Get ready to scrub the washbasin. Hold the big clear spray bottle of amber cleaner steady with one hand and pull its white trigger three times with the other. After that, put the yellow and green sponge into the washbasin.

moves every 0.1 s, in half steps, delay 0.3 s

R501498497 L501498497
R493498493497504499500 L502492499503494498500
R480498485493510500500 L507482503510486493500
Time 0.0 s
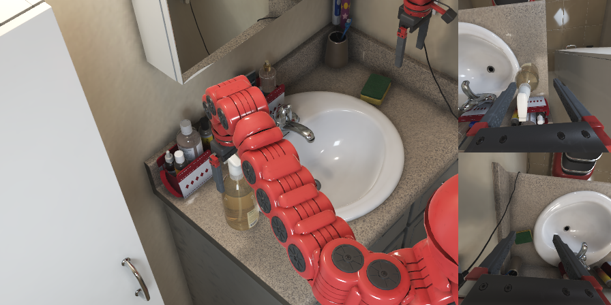C549 R596768554500600500428500431080e627703515 L482774467500600500428500431080e504708422

R462498473488516501500 L507474510519476489500
R450500462486522500500 L504468517527466484500e474504459
R437500454481526501500 L499466523534458479500e470500450
R428500448478532503500 L488466525536452478500
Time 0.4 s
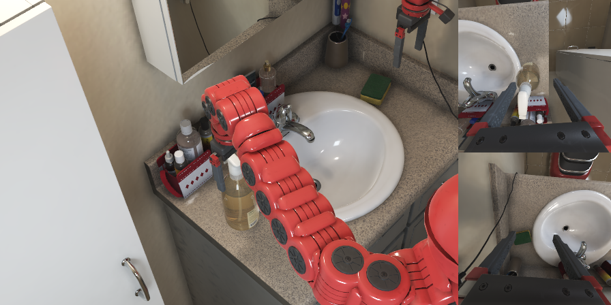C549 R593769552500600496425497434080e624703516 L483772468503600505433505426080e503709420

R420500443475534503500 L483470531539450476500e469520448
R415500444475536503500 L477474533538450474500
R413500444474536501500 L472478534537450472500
R413500444475536503500 L468480532537448472500
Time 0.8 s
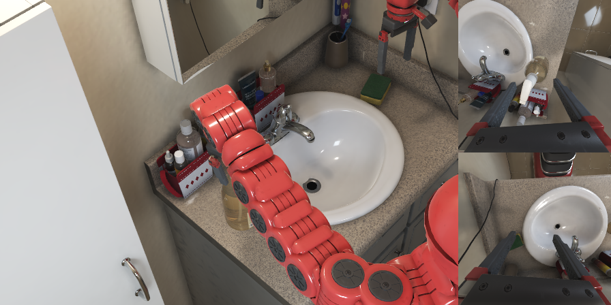C549 R582769544497599485415490449080e617704518 L482767473510596526455528415080e498710412

R413498444475538503500e445492509 L467480525535448473500e493570476
R415498444473538504500e450490505 L464482518534448472500e500572478
R414498442472538502500 L464480511533448470500e505578487
R414496442473536504500 L463480503532448468500e511578495
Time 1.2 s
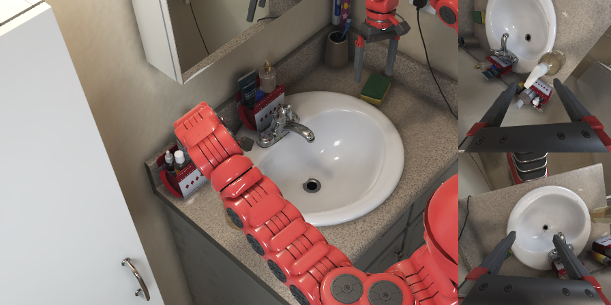C549 R567769535492595471406483470080e607703520 L476763478513586549488551415080e495718406

R413498444475536503500 L466482497531448467500e517578500
R412498446475536503500e460522498 L467486491528450466500e519574504
R414498445475538503500e464532498 L468488485527450465500
R414498445475538503500e468534495 L466488479527450465500
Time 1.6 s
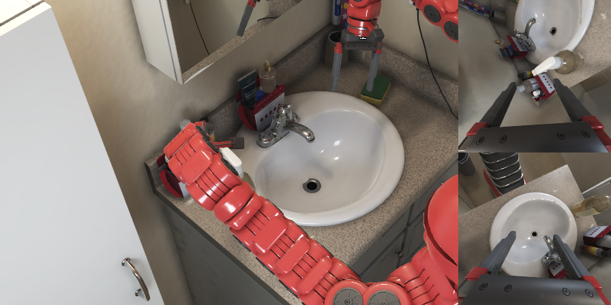C549 R552769525484590459402479494080e599701520 L470760479509573568522565427080e498731404

R415498447475538503500e469530494 L467492474526450463500e527560494
R414498445473538504500e471538493 L472498470524450461500e528560498
R413498448473538504500e472534490 L476500465524450461500
R413498448473538504500e475546488 L481504462523450460500
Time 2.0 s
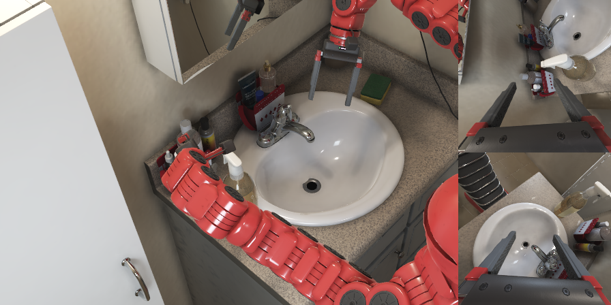C549 R537769516474583451404480518080e594705519 L464758476501560580555567450080e502742404

R413498448473538504500e477544484 L489510459522452458500
R412498446473538504500 L497514456521452456500
R413498448475536503500e475542478 L513520455518454456500e558548511
R414496452476536504500 L531526457516456453500
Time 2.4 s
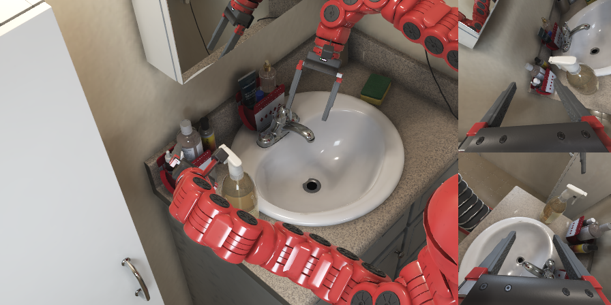C549 R522770507461574446410484542080e589712516 L460759470489549587580556479080e509751404

R428496459481530504500e482546478 L540530463512464458500e556556500
R450498469485524503500e488532482 L546526475508476465500e530564480
R466496479489516502500 L546522485503488476500e512562468
R475496485492512503500 L544518494501494480500e506550467
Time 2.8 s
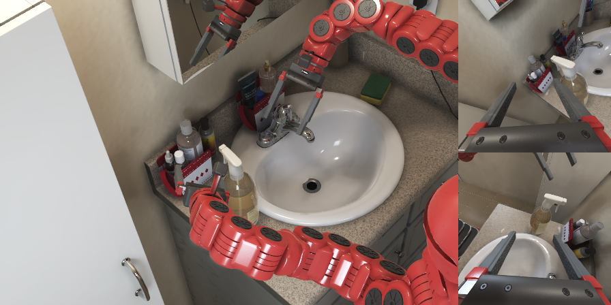C549 R508770499450566444421491560080e585718512 L464764463478544587594533507080e520759406

R477496487494510502500 L543516495501494480500e507538471
R477498487494512502500 L544518494501494480500e510534472
R470496482491514501500 L559524494500494476500e516538467
R465496478489516502500 L570528493499494474500e521538464
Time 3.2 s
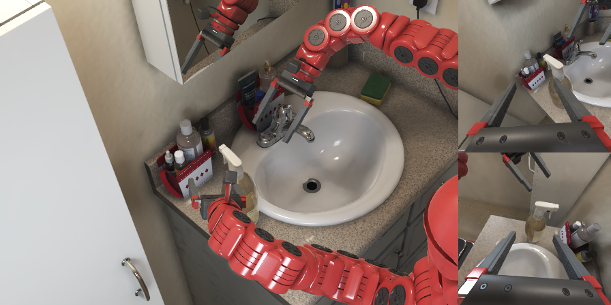C549 R502770496445563445426494567080e584720510 L471768461478545586597520514080e523768401

R461498476489516502500 L570528496499496474500e521534466
R466498479491514501500 L559522498497498478500e515524475
R480498485493510500500 L538514498e507514485
R491498494 L519506499
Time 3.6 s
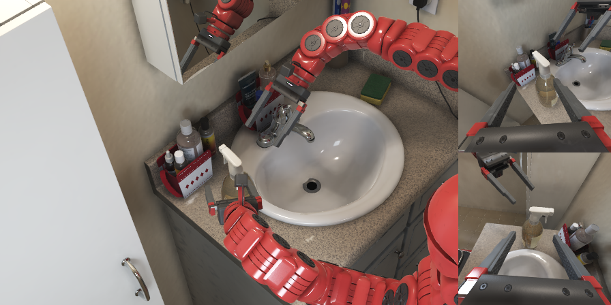C549 R497769493440559446432498573080e583721508 L481772460481548585598506518080e527775395

L507500500501500497500
L502498499
hold
hold
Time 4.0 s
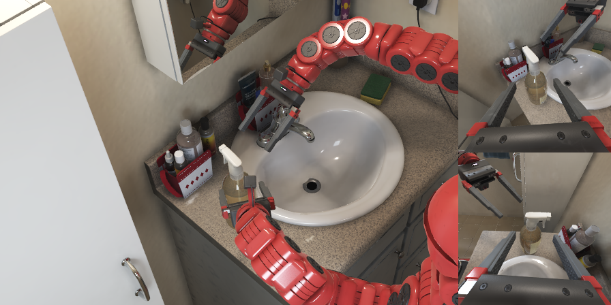C549 R494770491438558447435500576080e582722507 L486774460484550585598500518080e528776393

hold
L502496499
R502494496 L502494496
hold
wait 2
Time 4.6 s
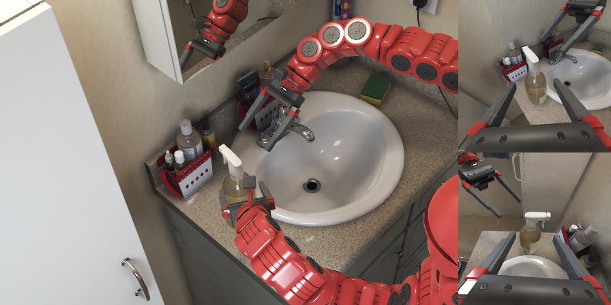C549 R494769491438558447435500576080e582722507 L486774460484550585598500519080e528776394

hold
R494506492 L499508516e492510491
R487514485 L495520532e490518490
R476526475501500502500 L494536551e491522497
R468534471 L490546560
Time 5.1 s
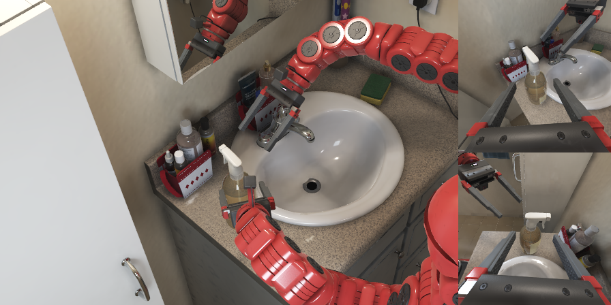C549 R494769491438558447436500576080e582722507 L486774460484550585598500519080e528776393

R465538466 L490552567501500502500
R462538466 L489552568
R461536464 L491552562
R462534466 L493546553
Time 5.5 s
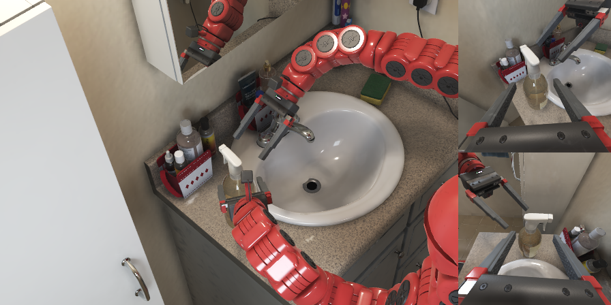C549 R489775487437557447435500576080e577725504 L484781470484550585598500518080e526780394

R465530471 L493538543
R472524473 L497530534500498500496
R478518479 L499516520
R483514482 L501508509
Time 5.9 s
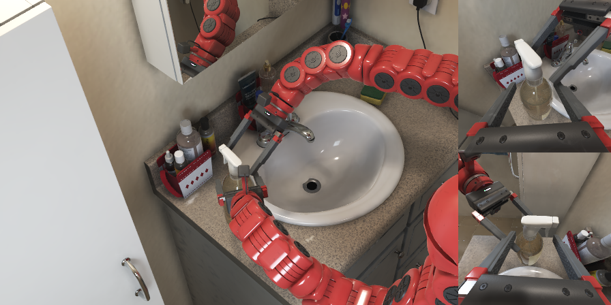C549 R482781481437557447435500576080e571730500 L482790480484550585598500518080e527783398

R491508487 L503502501498500501496
hold
L502498499500500500496
hold
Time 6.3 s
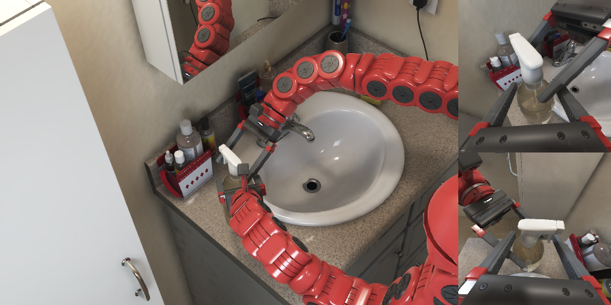C549 R478784478437557447435500576080e567732498 L481792482484550585598500519072e528783400

L502498499500500500496
hold
R502498499
L502498499500500500506
R503498498500500500480
R505498494
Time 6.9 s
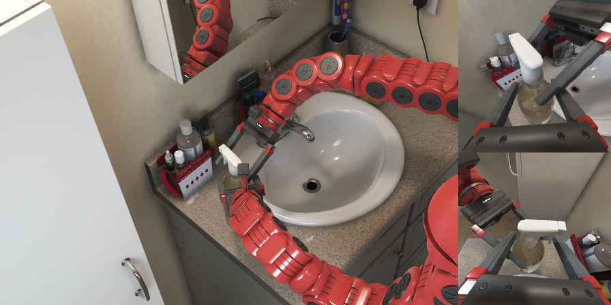C549 R478785478437557447435499576080e567732497 L481792482484550585598500519070e528783400

R505496494500500500460
R505496494500500500466
hold
hold
hold
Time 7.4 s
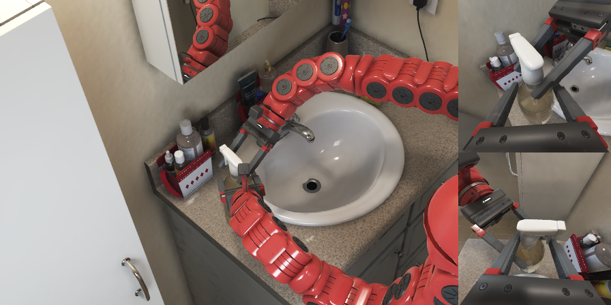C549 R479785477438557447435500576048e567732497 L482792482484550585598500518070e527783400

hold
hold
hold
R501496502
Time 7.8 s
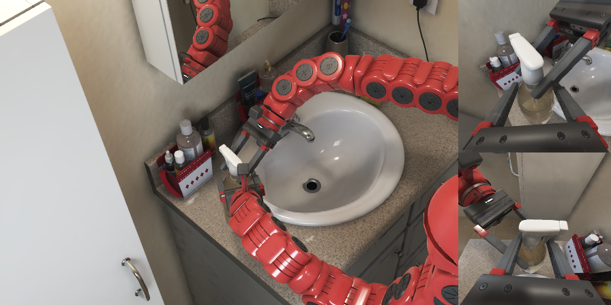C549 R479785477438557446435501576048e567732497 L482792482484550585598500518071e527783400

R502496503
hold
hold
R501496502504502502525
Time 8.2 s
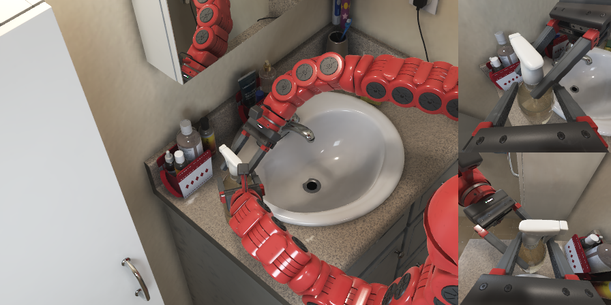C549 R479785477438557446435501576048e567732497 L482792482484550585598500518070e527783400

hold
hold
R503498498501500502500
hold
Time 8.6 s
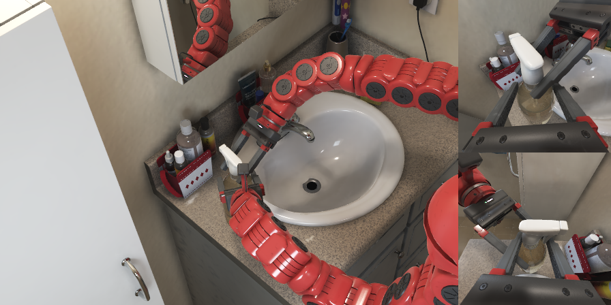C549 R478784478437557447436500576065e567732498 L482792482484550585598500518070e527783400

hold
hold
R502496496500500500462
hold
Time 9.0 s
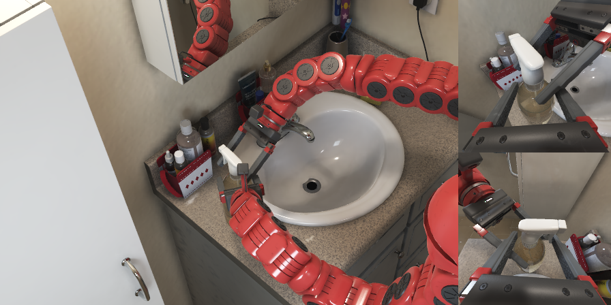C549 R479784478437557447436500577073e568732498 L481792483484550585598500519070e528783400

hold
R504498495
hold
hold
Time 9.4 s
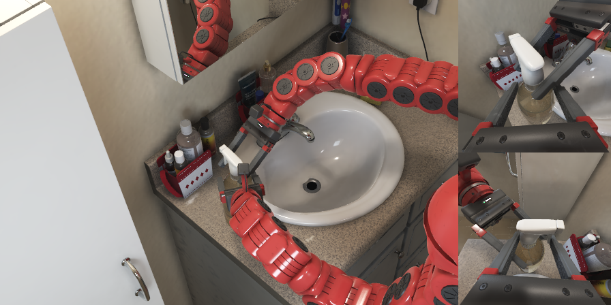C549 R479784477438557447435501576049e567732497 L481792482484550585598500519070e527783400

hold
hold
R501498502504500502525
hold
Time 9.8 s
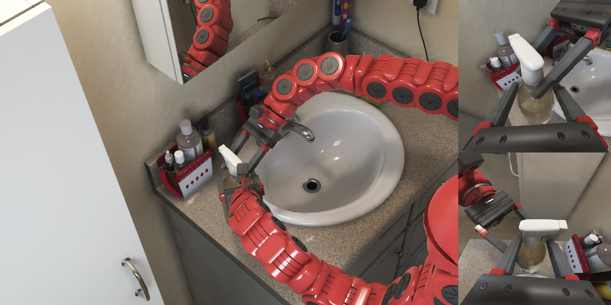C549 R479784477438557446435501576048e567732498 L481792483484550585598500519070e527783400

hold
hold
hold
L502500499501500502506
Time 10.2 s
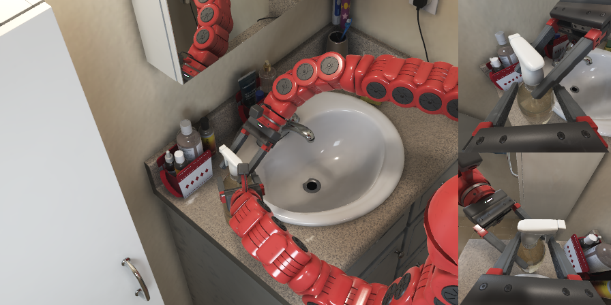C549 R479784477438557447435500576069e567732498 L482792482484550585598500519070e528783400

hold
hold
R502496499500502500462 L502500499498500501500
hold
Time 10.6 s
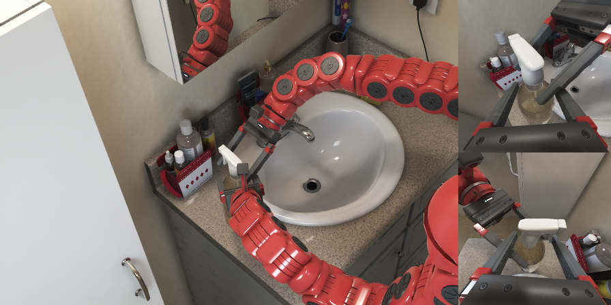C549 R479784478437557447435499576073e568732497 L481792483484549585598500519070e528783400

hold
hold
hold
R499498503
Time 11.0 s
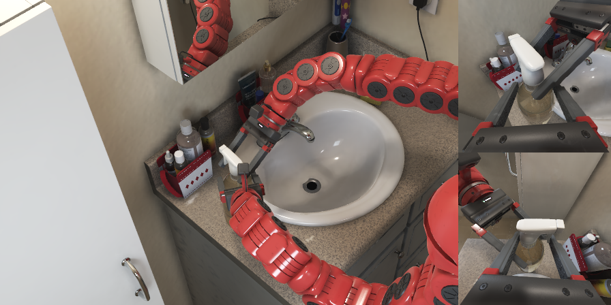C549 R479784477437557447436500576048e568732497 L481792482484550585598500519070e527783400

hold
L502500496
R501498502504500502500
hold
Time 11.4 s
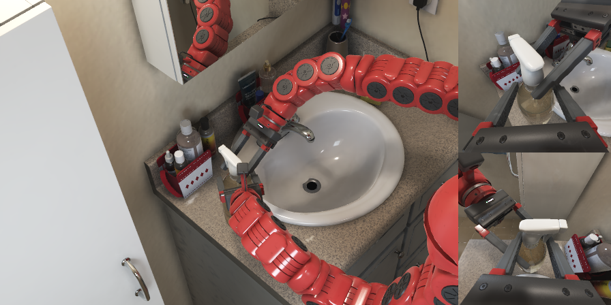C549 R479784477438557447436501576048e567732498 L481792483484550585598500519070e527783400

hold
R499498503504500502532
hold
R500498500
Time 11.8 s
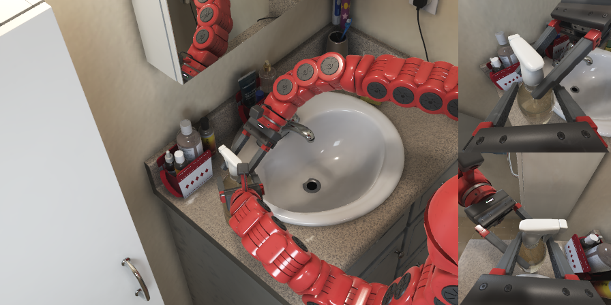C549 R479784477438557446435501576047e568732498 L481792483484550585598500519070e527783400

hold
L502502499500500500510
R500496500
hold
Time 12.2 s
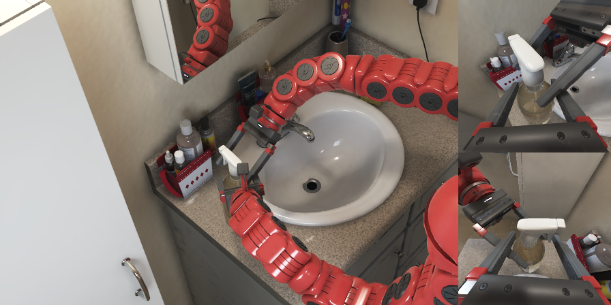C549 R479784478437557447435500576079e567732498 L481792482484550585598500519070e527783400

R499496503
R499498503
hold
hold
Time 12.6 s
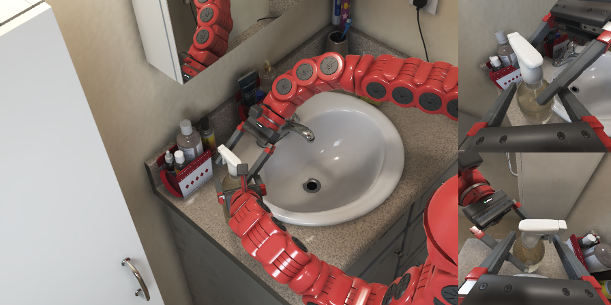C549 R478784478437557447435499576079e567732498 L481792482484550585598500519080e528783400

hold
hold
hold
hold
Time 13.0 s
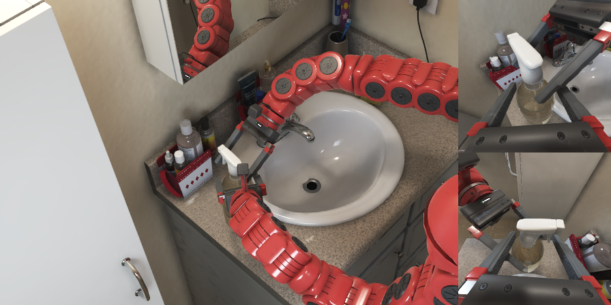C549 R478784478437557447435499576079e567732498 L481792482484550585598500519080e528783400

hold
hold
R517482510 L504488488
R536466524 L506478477
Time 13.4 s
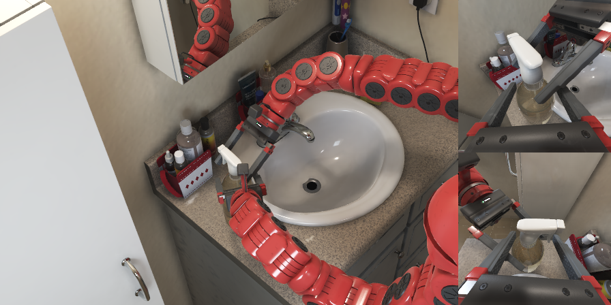C549 R478784478437557447435499576079e567732498 L481792482484550585598500519080e528783400

R558446545499502503500 L508464463
R571438553501504504500 L509458457
R560448548500506507500 L506462462
R543468534501506509500 L505476472
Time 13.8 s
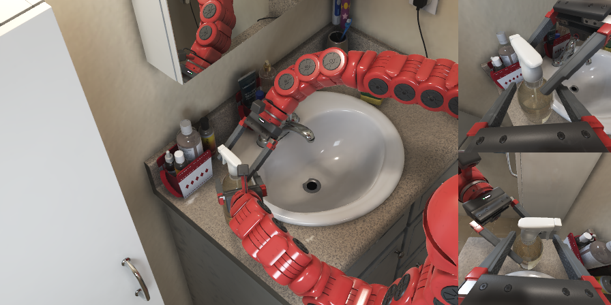C549 R482781482437557448436499577079e571729500 L482790479484550585598500519080e528783398

R522486519501506509500e536504509 L502484482e495494496
R516496516501506509500e531508506 L503486486
R515496514501508509500 L504486485
R516494516501508512500 L504486485
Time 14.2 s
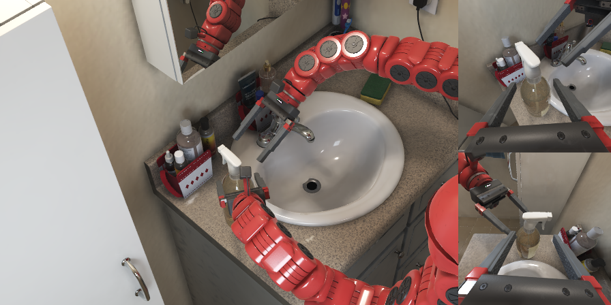C549 R490774489432555451439496579079e582727504 L483785474483550585598500519080e528781396

R516494516502508511500 L504484485
R514494510502506511500 L504486485
R513494498502502511500e525550487 L503486486e499496498
R513494505501504512500e525580476 L503488486e498496497
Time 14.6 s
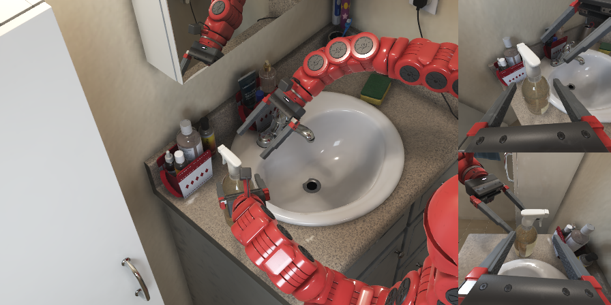C549 R492774492427551454443492582079e587728504 L483783472484550585598500519080e527780396

R508482512503506515500e513598462 L503486486
R502474520504508517500e493598447 L504486485
R509488520505512514500e478594433 L506486484
R520510525498516508500e474590430 L505488482
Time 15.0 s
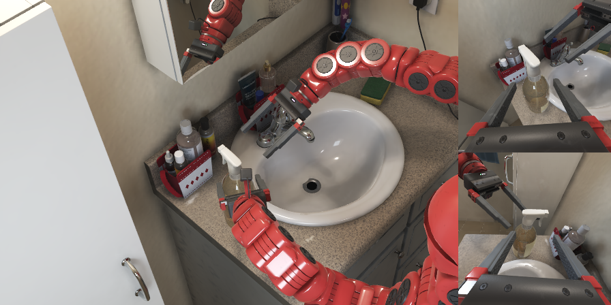C549 R494773493423546457445487583079e592738501 L484781470484550585598500519080e527780395

R524520525497516507500e481572438 L503486483
R521516520498514508500 L503486483e492496488
R517508515502510511500 L503484483501500502500e490496485
R513502513502510511500 L503486483e489498484
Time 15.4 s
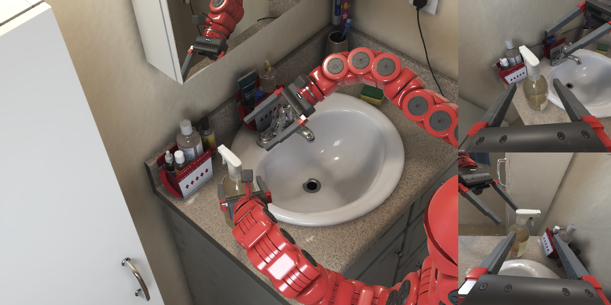C549 R496772497417541463453483587079e589753489 L484779467484550585598500519080e527779394

R512498511502508511500 L503486483e490496485
R518496522504514517500 L505484479e488494482
R533498541505526528500 L508476465e484492470
R550500558504540538500e509580426 L510470454e480490460
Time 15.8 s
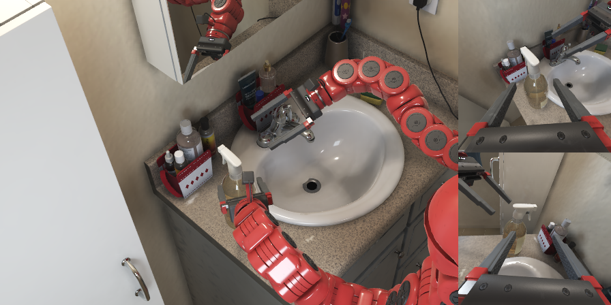C549 R498773500412536469460480589079e588758483 L485777465483550585598500519080e526778391

R562498572505550543500e519594422 L511468449e478488454
R567498576506556544500e526598424 L510472454e478488454
R569496579505558543500e527582426 L508476463e481488462
R573498581501560540500e519564426 L506482474e485490471
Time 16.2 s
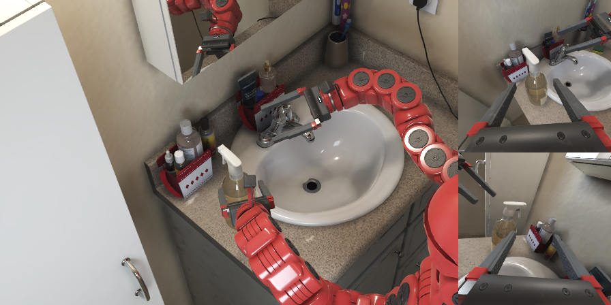C549 R505773509403519487482472594079e589769472 L486773458483549585598500519080e524777385

R573500581499562537500 L504488485
R577500583497564534500
R578502585494566531500e496530435
R582500587490568528500e494524441
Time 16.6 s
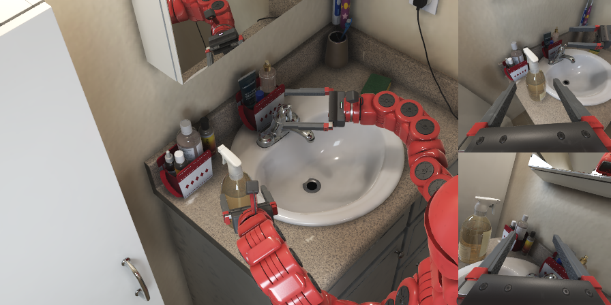C549 R516773523402496521521471594079e593781460 L487770453483550585598500519080e522776380

R585504585487568526500e490518446
R587506584484568523500e484506455
R587508581480570521500e482506464 L503498498
R586512579476570519500
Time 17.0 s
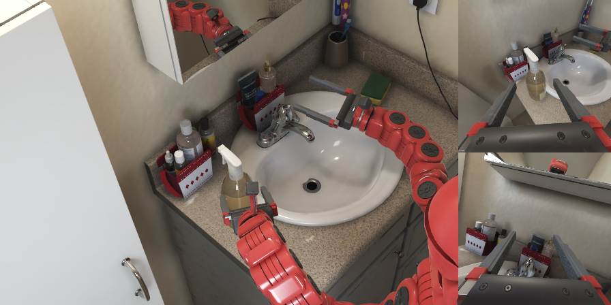C549 R529774537418483555558482580079e593785450 L487770453484550585598500519080e521776380

R586514579471568515500
R587516576467566513500
R585518575465564509500
R586518572461564507500
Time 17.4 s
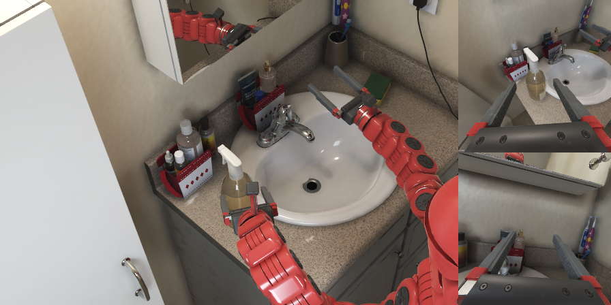C549 R543776551447485584585497553079e590785445 L487770453484550585598500519080e522776380

R586522569457562505500
R585522568455560505500
R583526564452556504500
R582530563449554504500e475442602 Le499500503
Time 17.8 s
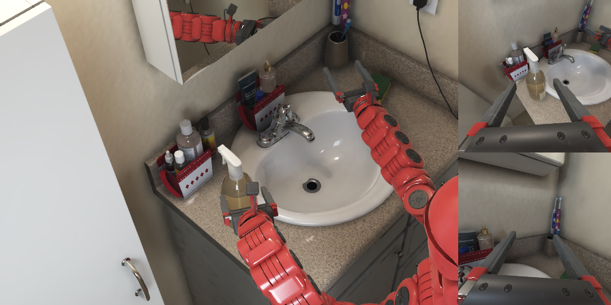C549 R557780564481502598598509519079e585781450 L487770453484550585598500519080e522776380

R581536561445550501500e488440620 Le498500501
R575548555442546501500
R571568551445542501500
R563584542451536500500
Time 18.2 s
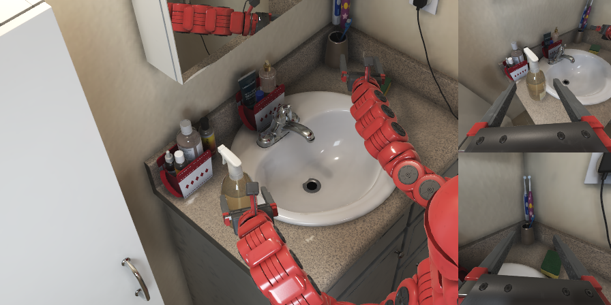C549 R570785575511529595598511485079e581772464 L487770453484549585598500519080e522776380

R551594528464526501500
R536590517477516499500
R518578505
R508556502494502502500
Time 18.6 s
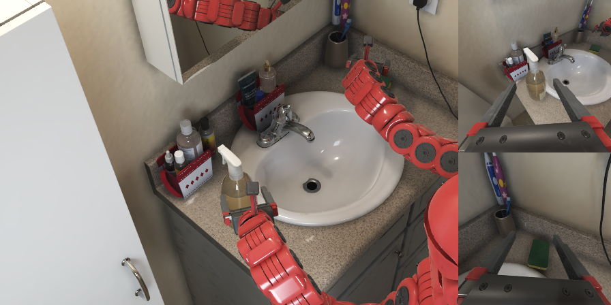C549 R581798584531553579592502462079e584764486 L487770453483550585598500519080e522776380

R502530499
hold
hold
hold
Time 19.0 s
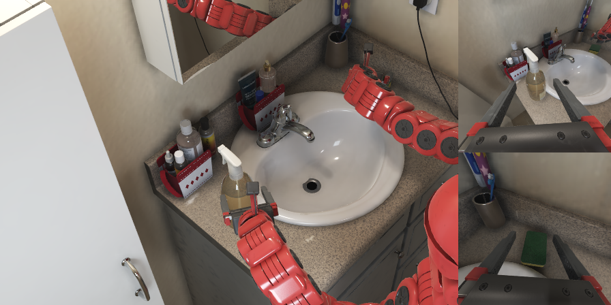C549 R583809585534557575591500459079e587766491 L487770453484550585598500519080e522776380

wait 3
R499496498
hold
hold
R500498500
hold
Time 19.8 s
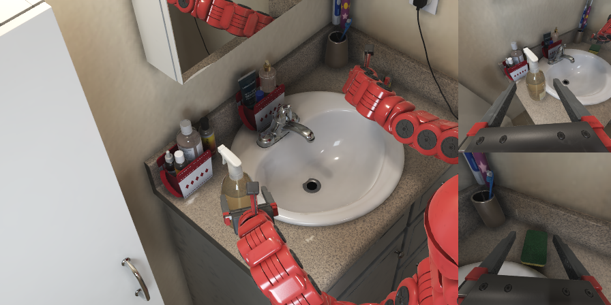C549 R583810585533557575591500459079e587766491 L487770453484550585598500519080e522776380

hold
R509520503
R516544509500502500500
R519568514
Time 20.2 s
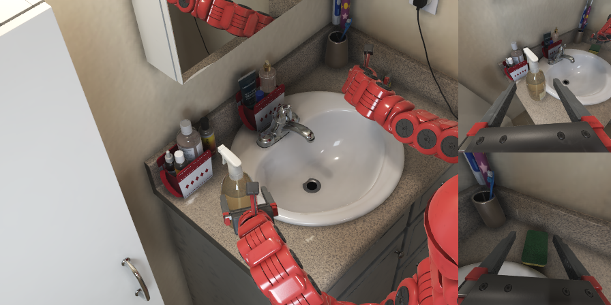C549 R583810585533557575591500459079e587766492 L487770453484550585598500519080e522776380

R516578516
R513572513
R508556509
R505530504
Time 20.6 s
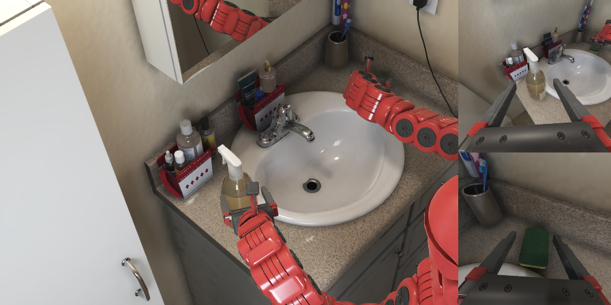C549 R585820587535557574591500458079e589769496 L487770453484550585598500519080e522776380

hold
R502500499
R502498499500500500463
hold
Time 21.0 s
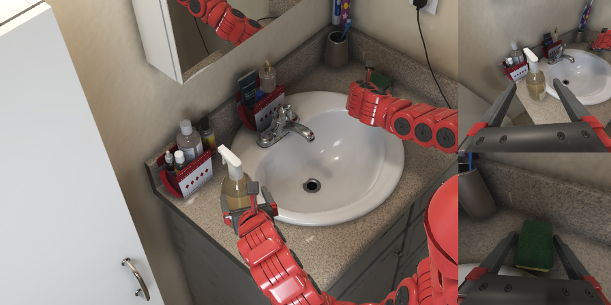C549 R586827588534557574591500458079e589770499 L487770453484550585598500519080e522776380

hold
hold
hold
hold
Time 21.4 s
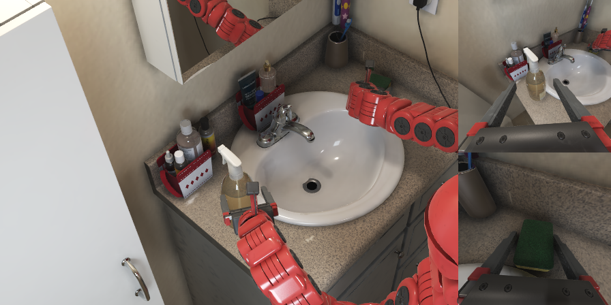C549 R586827589534557574591500458061e589770499 L487770453484550585598500519080e522776380

hold
hold
R503498498500500500497
hold
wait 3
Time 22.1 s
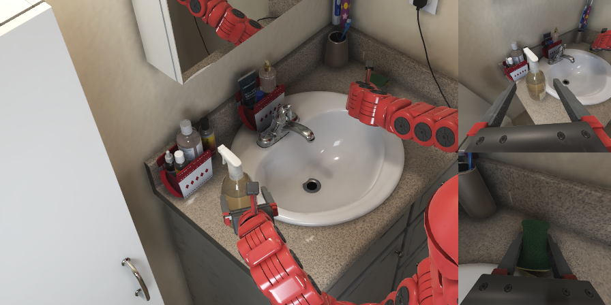C549 R586827589534557574591500458044e589770499 L487770453484550585598500519080e522776380

hold
R501476497
R498452494
R492430474
R483426446498500501500
R470446414497500502500
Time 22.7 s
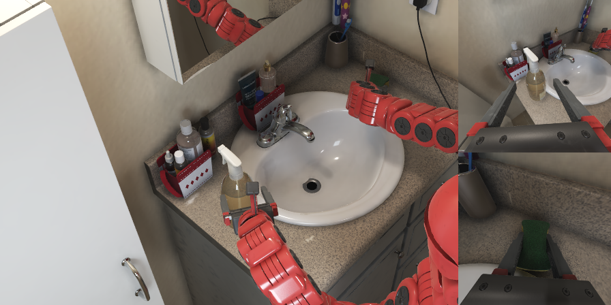C549 R586824588534557574591500458043e589769498 L487770453484550585598500519080e522776380

R463474390495502503500
R457498374494502502500
R452508370494502502500
R445512370492502503500
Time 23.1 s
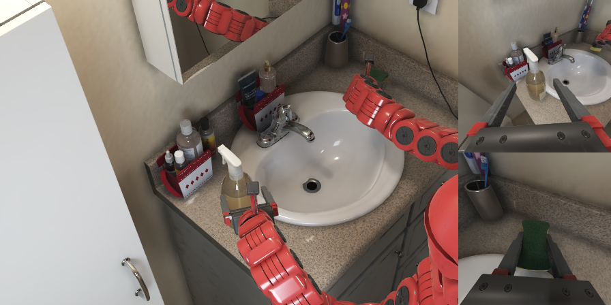C549 R582815577533559573591501458043e585770484 L487770453484550585598500519080e522776380

R440514374491502504500
R431516378489502505500
R423518381486502505500
R415516386485502506500e463488446 Le497500499
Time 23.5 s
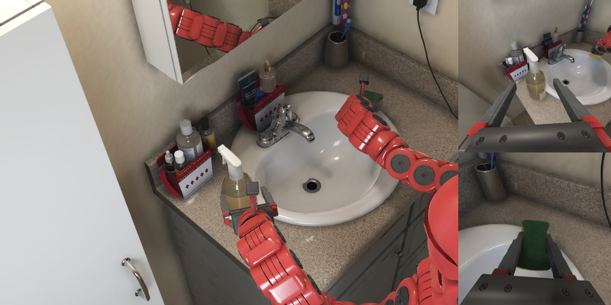C549 R573817556532563570591501458043e578772465 L487770453484550585598500519080e522776380

R411514391483502507500e460490460
R407514397482502510500
R408516401482502510500
R414512414482500510500
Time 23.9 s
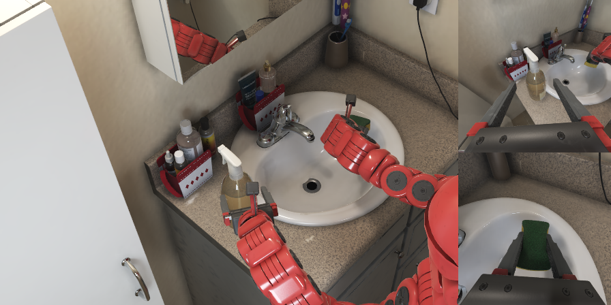C549 R560820536530570565590501457043e572771454 L487770453484550585598500519080e522776379

R423510427483500507500
R440510444486500507500
R454508459489500505500
R475504474
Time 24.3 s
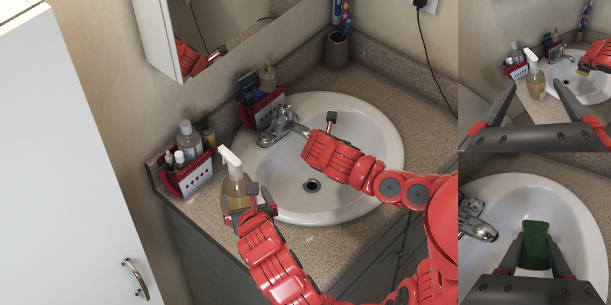C549 R546823521527577557590501456043e566766451 L487770453484550585598500519080e522776379

hold
R499498496498500501500
hold
hold
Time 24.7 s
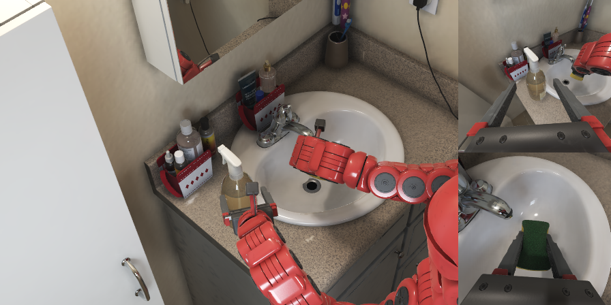C549 R540824515526580553590500456043e564764453 L487770453484550585598500519080e522776379

hold
hold
hold
R503498501
hold
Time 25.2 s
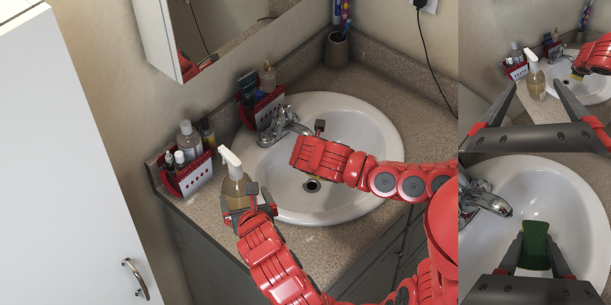C549 R540824515526581553590500456043e564763453 L487770453484550585598500519080e522776379

hold
R503522505
R507548510
R511580516
R512596521
R513608523
R511612519
R511608516
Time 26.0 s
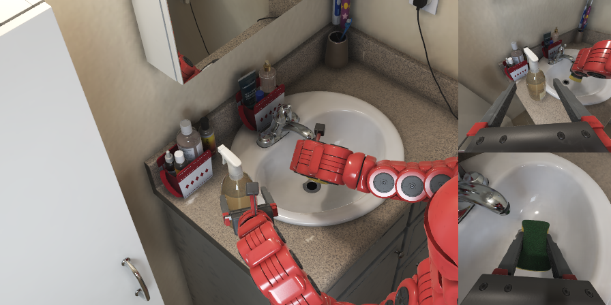C549 R540833517526581553590500456043e565768457 L487770453484550585598500519080e522776379

R507596514
R508574509
R508554502497500502500
R506532498e483518485
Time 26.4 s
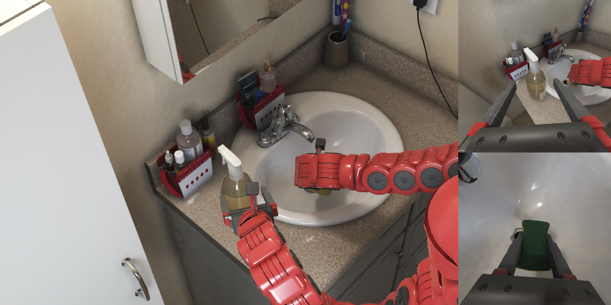C549 R542852521527580553590500456043e563773466 L487770453483550585598500519080e522776379

R502514499498500504500e490514482
Re498510489
hold
hold
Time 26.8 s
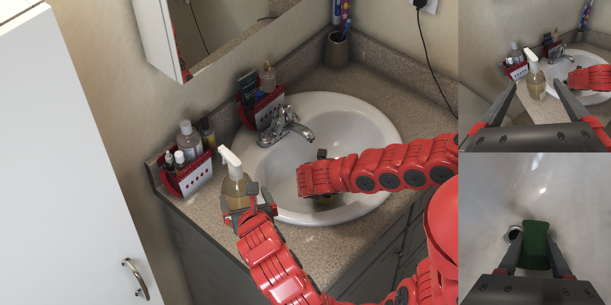C549 R543861522526581552590499456043e559775465 L487770453484550585598500519080e522776379

R503498501
hold
hold
R503496501500500500532
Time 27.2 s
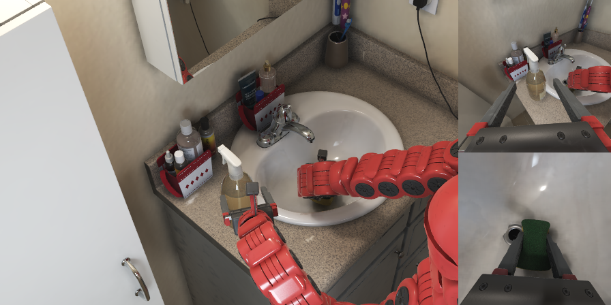C549 R543862522526581552590500456043e559775465 L487770453484550585598500519080e522776379

hold
hold
R503498498
hold
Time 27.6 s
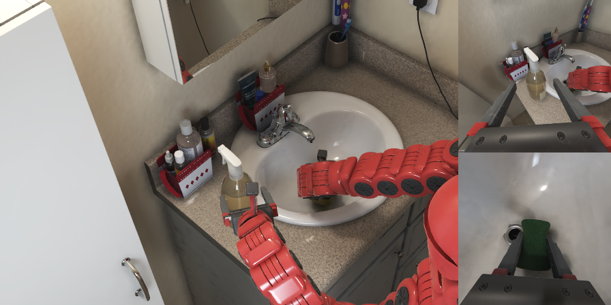C549 R543862522526581552590500456043e558775465 L487770453484550585598500519080e522776379

hold
hold
hold
hold
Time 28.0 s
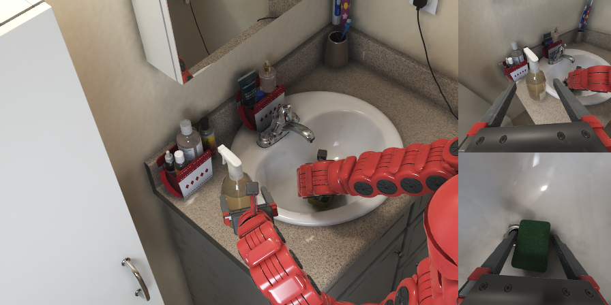C549 R543862522526581552590500456075e558774465 L487770453484550585598500519080e522776379

R502488499502498499500e516514499
R501470497e529520497
R498450494e536516489
R496420488501502502500e529494478
R493394483501502502503
R492374478
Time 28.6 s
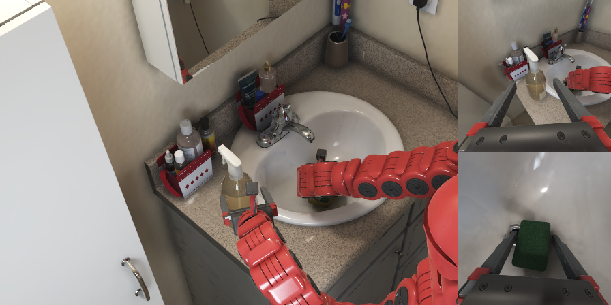C549 R542858521525581553590500457075e563778464 L487770453484550585598500519080e522776380

R492366474502496499504
R496368473508482497500
R502374474515468497500
R509392477521458495500
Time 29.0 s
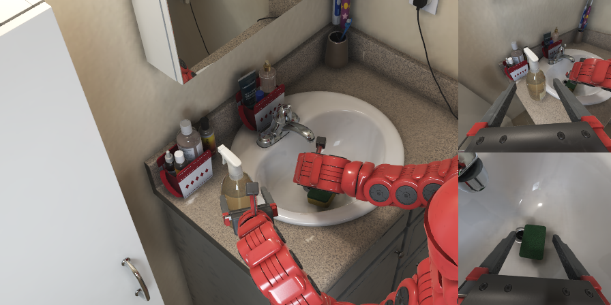C549 R540840518524581553590502457079e565775455 L487770453484550585598500519080e522776379

R511404480525452495500
R513420484527450494500
R513428487528448495500
R511434488527448496500
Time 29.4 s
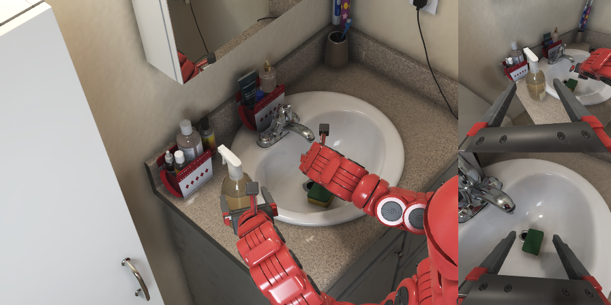C549 R540821514512576564597505477079e569773437 L487770453484550585598500519080e522776380

R513440487525450495500e551498426
R513448487524456496500e550504442
R509454489521462495500e545512459
R506462491518468498500e537510472
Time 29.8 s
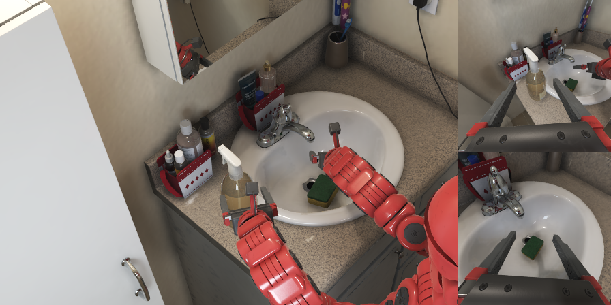C549 R542810512491566575600504508079e577773422 L487770453484550585598500519080e522776379

R503470493513476498500
R502478496510486500500
hold
hold
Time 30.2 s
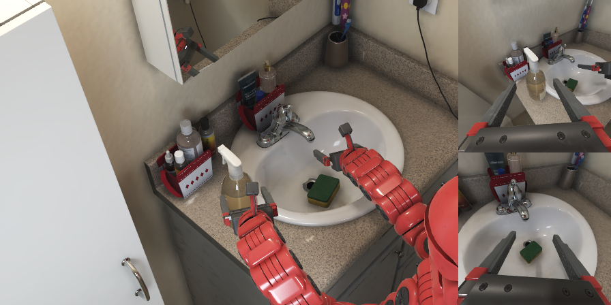C549 R543803511477559578596501527079e584774416 L487770453484550585598500519080e522776379

hold
hold
hold
hold
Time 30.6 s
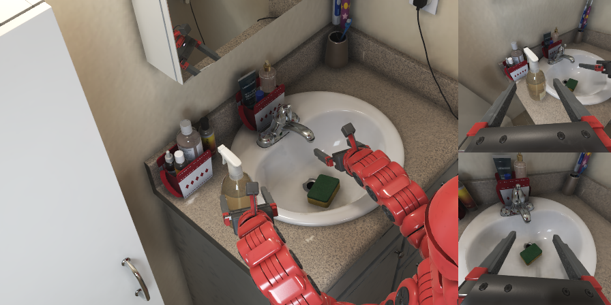C549 R543802510475557578595501530079e585774415 L487770453484550585598500519080e522776379

hold
hold
hold
hold
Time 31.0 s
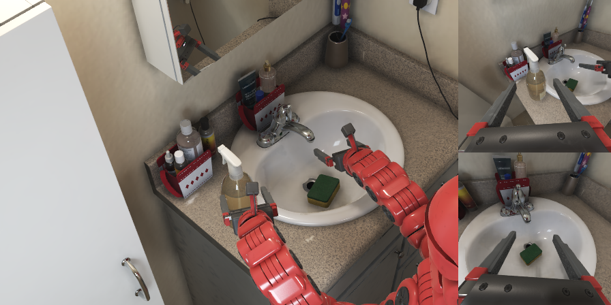C549 R543802510475557578595501530079e585774415 L487770453484550585598500519080e522776379

hold
hold
hold
hold
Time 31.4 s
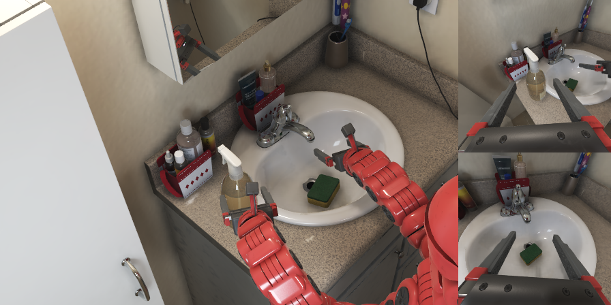C549 R543802510475557578595501530079e585774415 L487770453484550585598500519080e522776379

done
